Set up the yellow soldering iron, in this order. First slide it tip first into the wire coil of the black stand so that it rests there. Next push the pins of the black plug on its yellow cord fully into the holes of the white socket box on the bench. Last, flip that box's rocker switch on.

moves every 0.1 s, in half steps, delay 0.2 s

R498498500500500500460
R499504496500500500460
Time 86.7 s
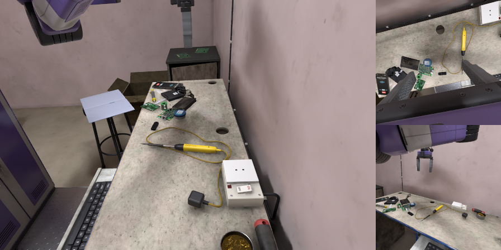C533 R498539431500600500499500400110e464485354

R498512490500502500460
R497530480500504500478
R497550468500506500500
R497570454500508500500
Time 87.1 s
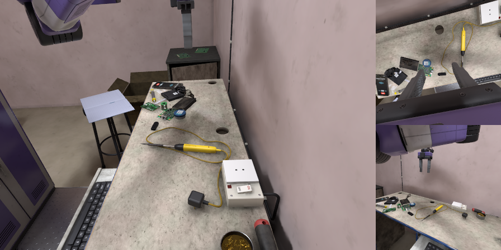C533 R498544427500600500496500400061e462487352

R495584444500508500500
R495592440500508498500
R495594440500510498500
R495594440500510500500
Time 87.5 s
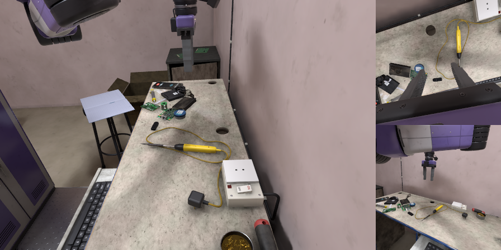C533 R497564415500600500490500400061e455500343

R497594440500510500500
R497592442500510498500
R496592446500508498500
R495586454498506500500
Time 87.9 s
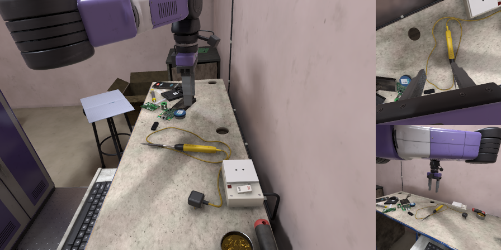C533 R497582403500600501483501401061e445514336

R496576464498506500500
R498558474
R498536484
R499516494
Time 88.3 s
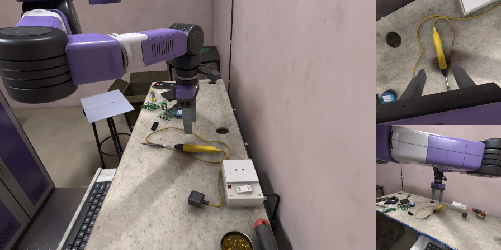C533 R496600395499600500479500402061e439523333

R500504498
hold
hold
hold
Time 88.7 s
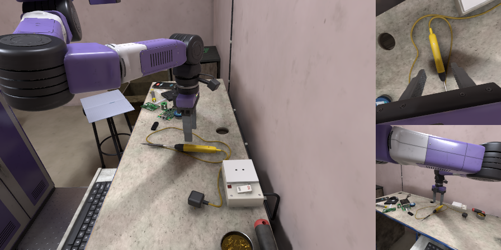C533 R496602394500600500479500402061e438524333

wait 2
R498496502
R498494502
hold
R500498500
hold
R500500500500500500474
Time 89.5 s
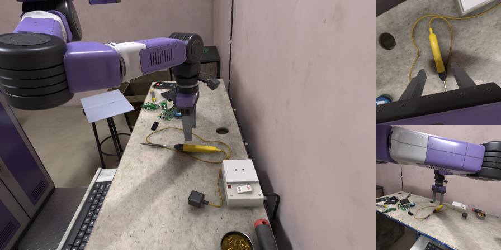C533 R496602394500600500479500402061e438524333

R500506500
R500512500
R502518500
R502524500
R502528500
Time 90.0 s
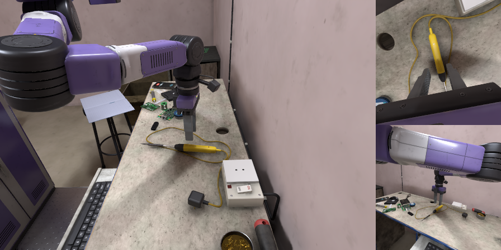C533 R497604394500600500479500402035e438526333

R502526500
R504526499
R502526498
R502526498
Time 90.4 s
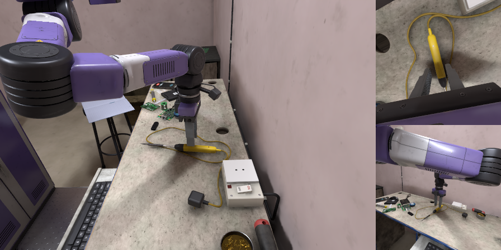C533 R497611393500600500479500402035e438529334

R502524500
R502520502
R502514500500498498500
hold
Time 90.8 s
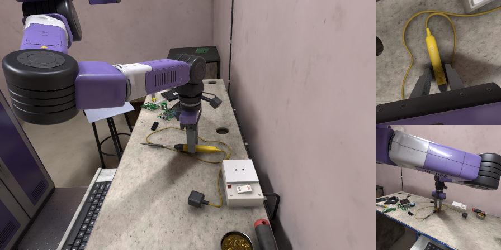C533 R498617393500600500479500402035e439532334

hold
hold
R500500500500500500466
hold
hold
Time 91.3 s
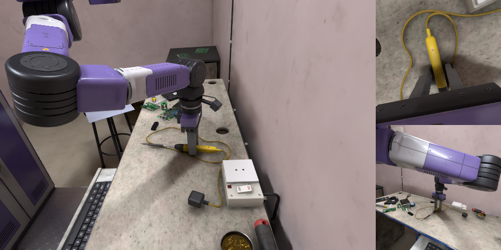C533 R498618393500600500480500402033e439533335

hold
hold
R498492500
R498480500e493500497
R500456502500504498500e495484495
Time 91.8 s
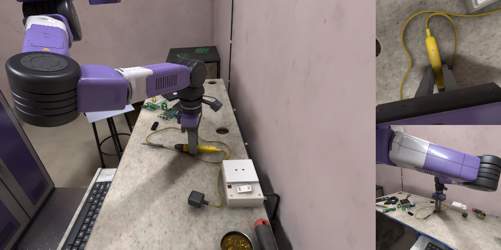C533 R498618393500600500480500402021e439532334

R499430506500508498500e501462494
R499416516497522492500e503462495
R497418531496546485500
R496428539491560479500
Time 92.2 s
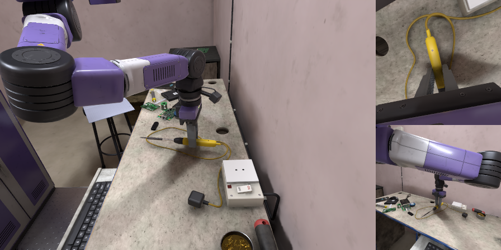C533 R498605395504600499472500404021e438527333

R495440543486566478500
R493446544485568480500
R490446542483568482500e595452554
R486446541479568485500e609404574
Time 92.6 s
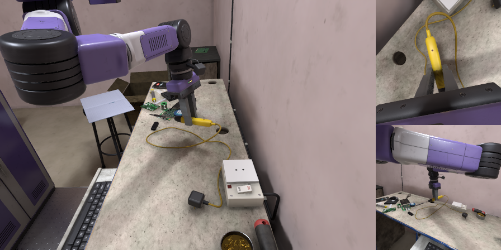C533 R497591404516598485430500429021e449521338

R478446540476568488500e610372594
R468446541476568492500e597368614
R460446541475570494500e581396619
R452444542475570498500e565438607
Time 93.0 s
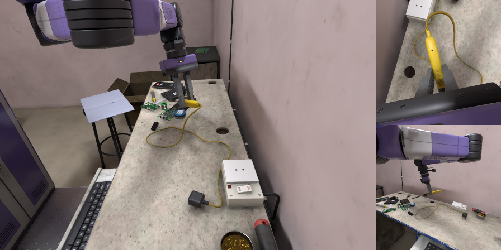C533 R492579412511591460404500472021e471497358

R444444543476568502500
R447458547478560503500
R457476551483550505500
R473494547488534504500
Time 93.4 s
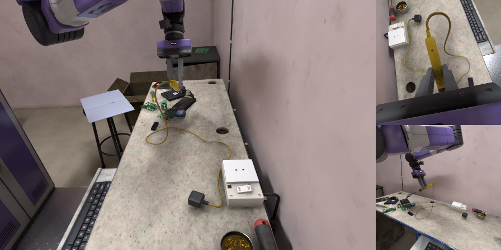C533 R481568422489582444402501521021e483486379

R491508534494514503500
R499510518
hold
hold
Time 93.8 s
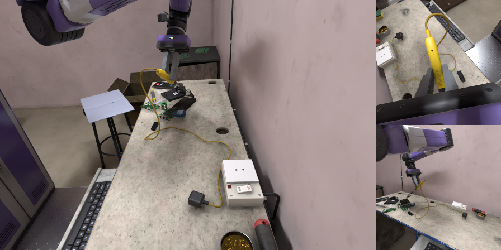C533 R478569430478578442407500536021e488488389

hold
hold
hold
R498498498
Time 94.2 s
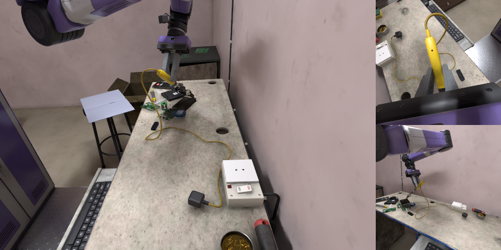C533 R478569430478579442407500536021e488488389

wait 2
R500498500500502500500
R501504508
R504510515500502498500
R508518523502502498500
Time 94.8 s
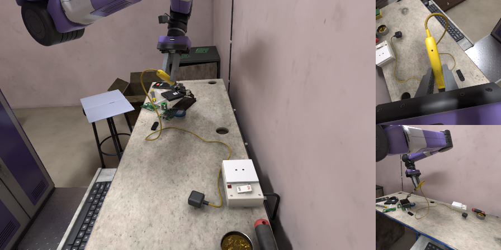C533 R478569430478579442407500536021e489489389

R511526529
R511528531504500497500
R511528531e511506529
R511528531504500497500e508490537
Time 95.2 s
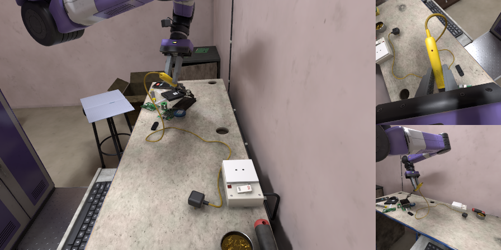C533 R481575436478580443407501537021e492493394

R511528531504500499500e508496535
R511526531506500499500e508512525
R511528531e511526520
R511528531504500497500
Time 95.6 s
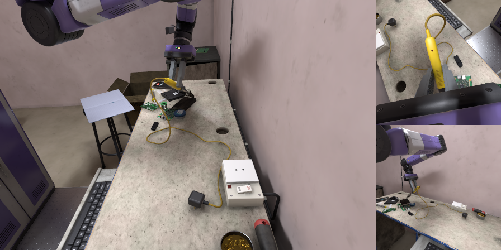C533 R483582442478581445407501537021e493494402

R511528529504500497500
R508522523
R504516515502500498500
R503508508
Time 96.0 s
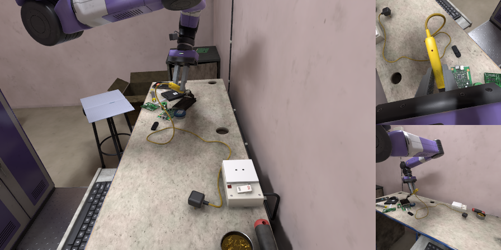C533 R486588449479583448407501537021e496499406

hold
hold
hold
R498498498498500500540
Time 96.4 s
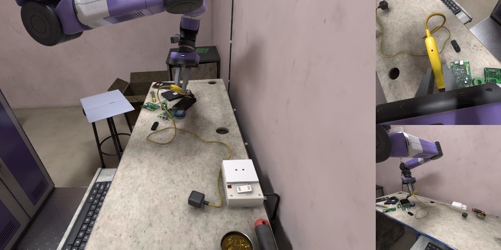C533 R486590451480583448407501537021e496500407

R498498498498500500540
R498498498498500500540
R500496500498502500532
R500496500
R498498500500500500500
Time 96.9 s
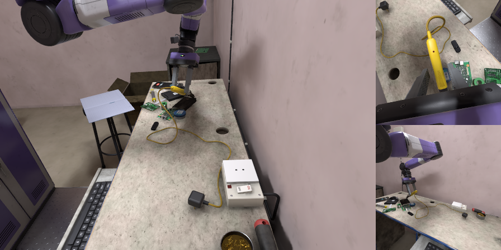C533 R486590451480583448407501538061e496500408

hold
hold
hold
hold
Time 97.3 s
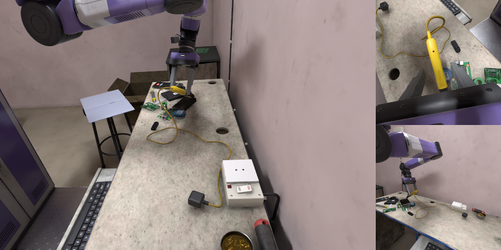C533 R486590451480583448407501538066e496500408

R500492502
R503482508
R508464515502502500500
R515442518502506500500
R522434497504514497500
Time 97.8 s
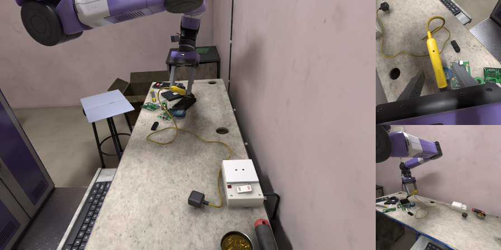C533 R487587452480583448407501538066e496498409

R528444457508526497500
R526462421509538495500
R519480400511546492500
R509498391513548490500
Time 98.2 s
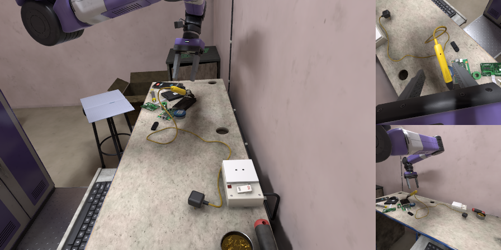C533 R493575445473586457417501555066e491490395

R503510388511548490500
R501516389508548489500
R501518389508548487500
R501518389508550487500
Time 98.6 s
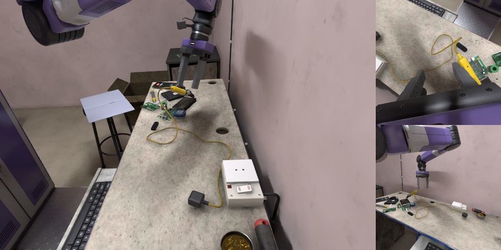C533 R495576420468591476442501582066e476488367

R501518389506550487500
R502516386504548485500
R502516386504548485500
R502518386501548484500
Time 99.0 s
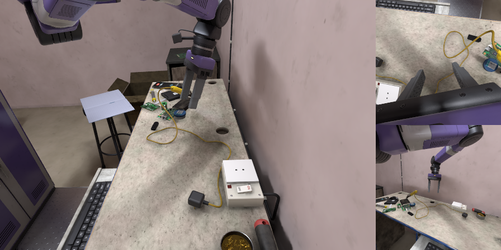C533 R495581395472596493477501597066e455488346

R504518386500548484500
R505518388498546484500
R505522388498542486500
R505528392498538488500
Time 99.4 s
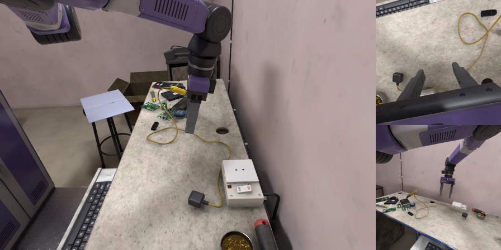C533 R496585373481598502510500600066e435490335

R504538396496530490500
R504542408497520492500
R504544422497512496500
R503538441498506498500
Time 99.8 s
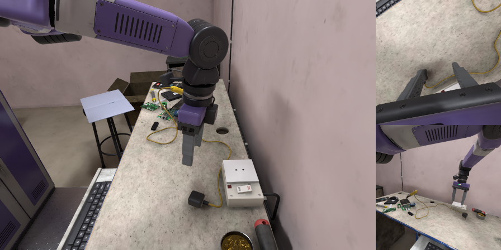C533 R498594347490599505537499593066e426496331

R502526463
R501512482
R501504494
hold
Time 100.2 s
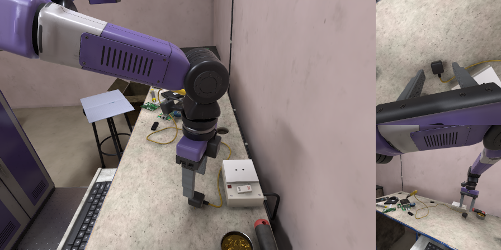C533 R498600338491599504540500592066e425501330

hold
hold
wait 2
R499496504
R499496506
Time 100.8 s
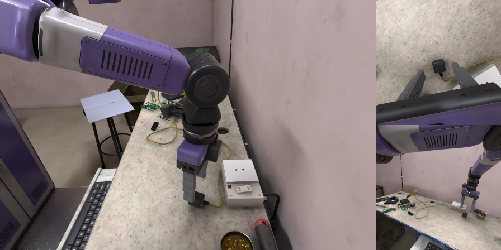C533 R499601337491600504539500592066e426501330

hold
hold
hold
R500504500
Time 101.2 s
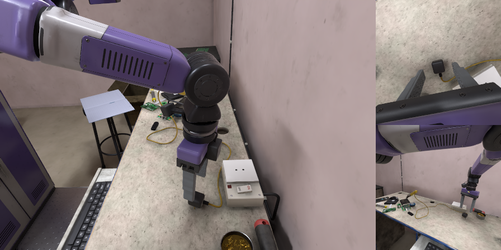C533 R499600338491600504539500592066e426501330

R500514500
R498520502
R500524500
R500526500
R500528500
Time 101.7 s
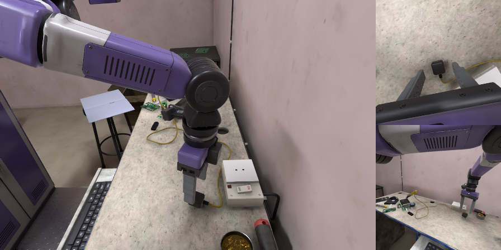C533 R498604338491599504539500592066e426504329

R500528500
R500526500
R500520502
R498516502
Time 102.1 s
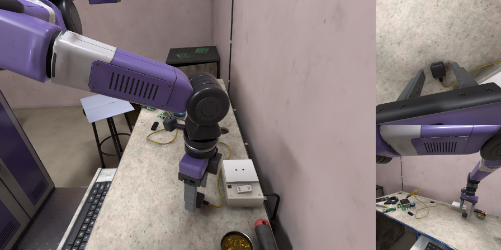C533 R499612337491599504539500592066e428508329

hold
hold
R500496500
hold
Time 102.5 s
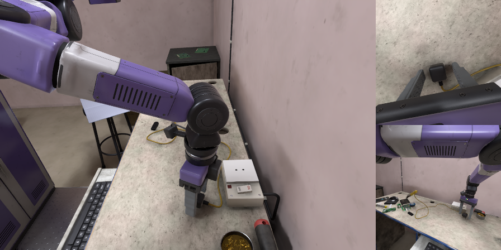C533 R499614337491600504539500592066e428509329

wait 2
R498498500500500498460
R498498500500500498460
R500496502500500500460
R500496502500500500460
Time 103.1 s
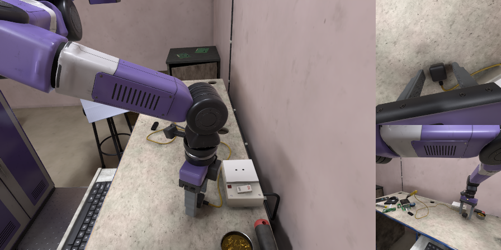C533 R499614337492600504539500592053e427509329

R498498500500500500460
R498498500498500500490
R500490502498500500490
R500478502500500500490
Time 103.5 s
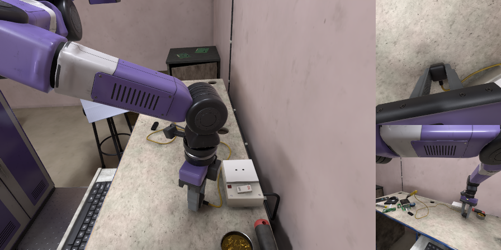C533 R499614337491600503539500592033e428509329

R500454502500494500500
R503426504500486500500
R507426505500468498500
R511452508500444498500
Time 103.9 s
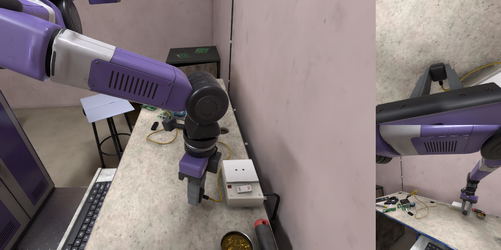C533 R499605337492600503535500594033e427503330

R518476511500430498500
R520488513502426498500
R520494513501424496500
R520496513501424496500
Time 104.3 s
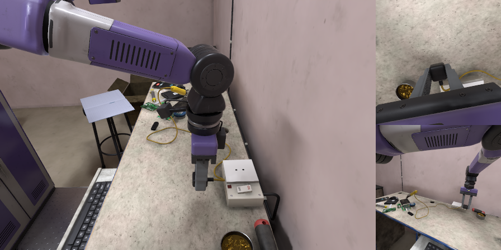C533 R503598340493600499486500599033e428500330

R520496513501424496500
R520496513501424496500
R519494515503424495500
R518494513504424497500
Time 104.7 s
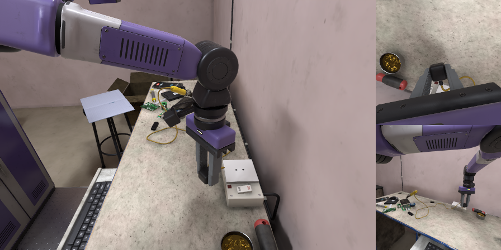C533 R507598342497600497433500575033e430502331

R523496515502424498500
R527498520502424500500
R539500528504436499500
R559506539502454500500
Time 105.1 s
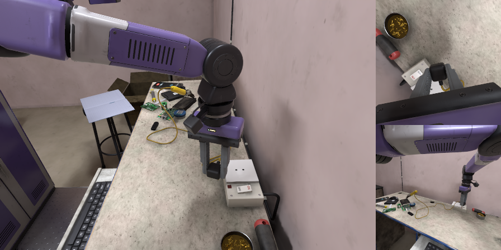C533 R513597346500600499403500525033e433504331

R559508539500472500500
R541506530
R523500515500498498500
R509498507
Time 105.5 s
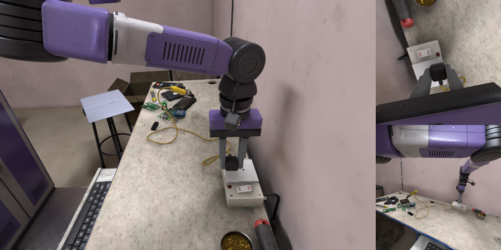C533 R524599353499600500400499502033e444508335

hold
hold
hold
hold
hold
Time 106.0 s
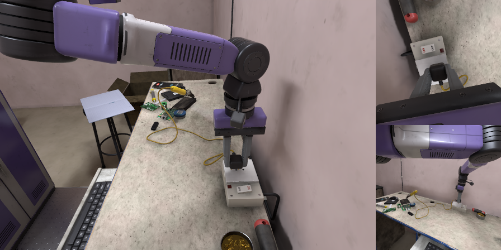C533 R525599354500600500400500502033e445508336

R498496498
hold
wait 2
R507502509500498500500
R515504516500496500500
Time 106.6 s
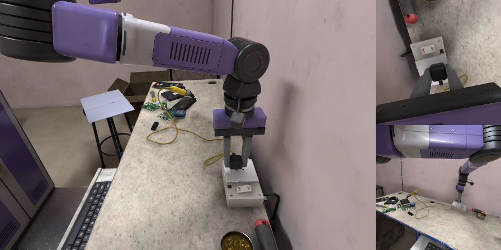C533 R525599354500600500400500502033e445508336

R519508519
R517512518498498500500
R510514513
R503514504
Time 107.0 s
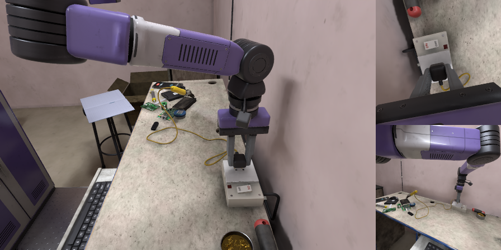C533 R529602357500600500400500500033e449510338

R500512500
R500508500
R500504500
hold
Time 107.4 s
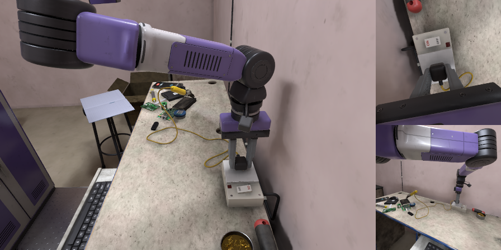C533 R529605357500600500400500500033e450511339

hold
R498508500
R498514500
R498520500
R498522500
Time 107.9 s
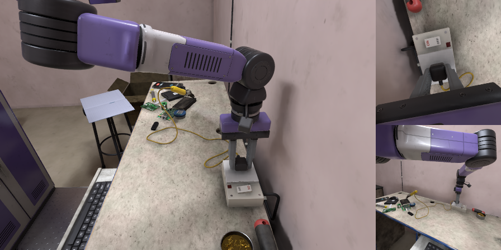C533 R529606357500600499400500500033e450512339

R498526500
R498528500
hold
hold
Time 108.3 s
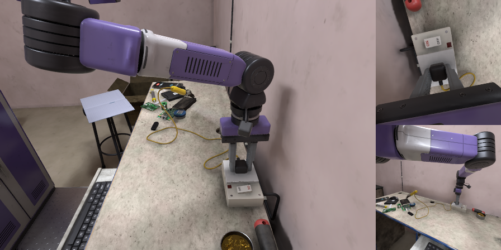C533 R530607357500600499400500500033e451513339

R496514501
R496506501
R496498501
R496492501
R498490500
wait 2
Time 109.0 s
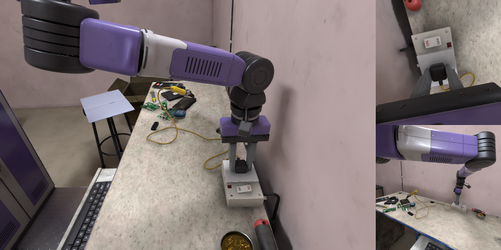C533 R530607357500600499400500500033e451513339

R498490500500498500523
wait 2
R496498501500500500500
R498492500
R498478502
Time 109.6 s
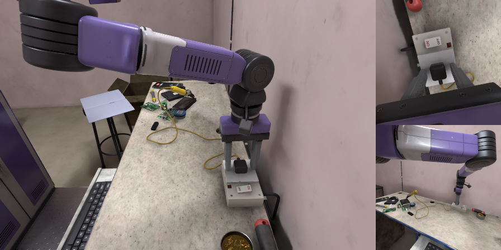C533 R529606357500600500400500499056e450512338

R495470491
R487472468502500500500
R481486446
R475506433
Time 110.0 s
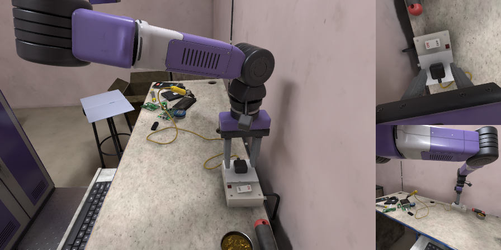C533 R528601352500600500400500499056e448510337

R477522443
R486530462
R493532483
R497526494
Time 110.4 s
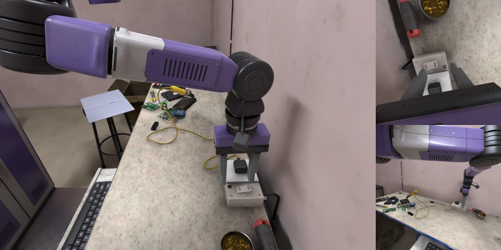C533 R524606342500600501400500499056e443513335

R498516500
hold
R496500501
R496490501
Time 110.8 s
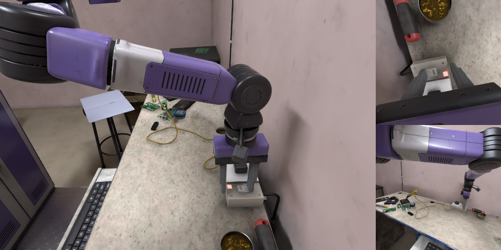C533 R524609341501600501400501499056e442515334

R494468501
R494440501
R482424501e481462493
R464416504
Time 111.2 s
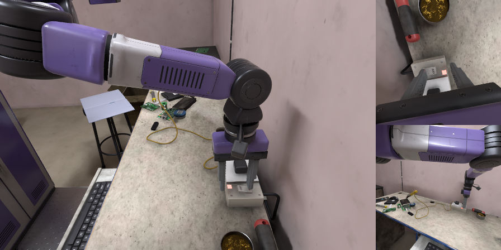C533 R523603341500600500400500499056e441511334

R450422502
R443434501
R452454503
R466472503
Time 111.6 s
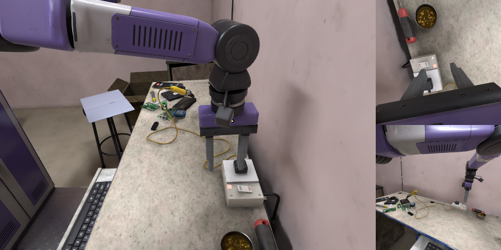C533 R513586341501600500400501499056e430500331

R480484501
hold
hold
hold
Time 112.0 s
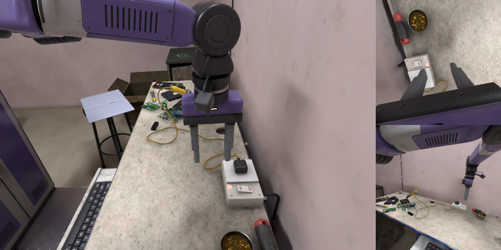C533 R509583341500600500400500499056e425497330

hold
hold
R501498504
hold
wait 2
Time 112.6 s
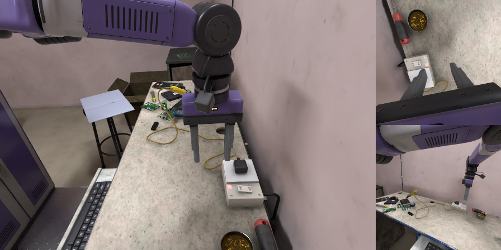C533 R509583342500600501400500499056e426497330

hold
hold
hold
hold
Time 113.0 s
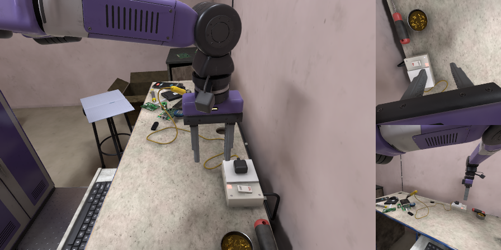C533 R509583342500600501400500499056e426497330

hold
hold
hold
hold
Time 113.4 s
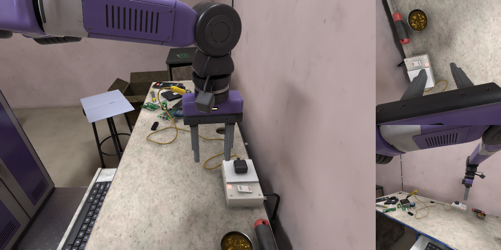C533 R509583342500600501400500499056e426497330

done
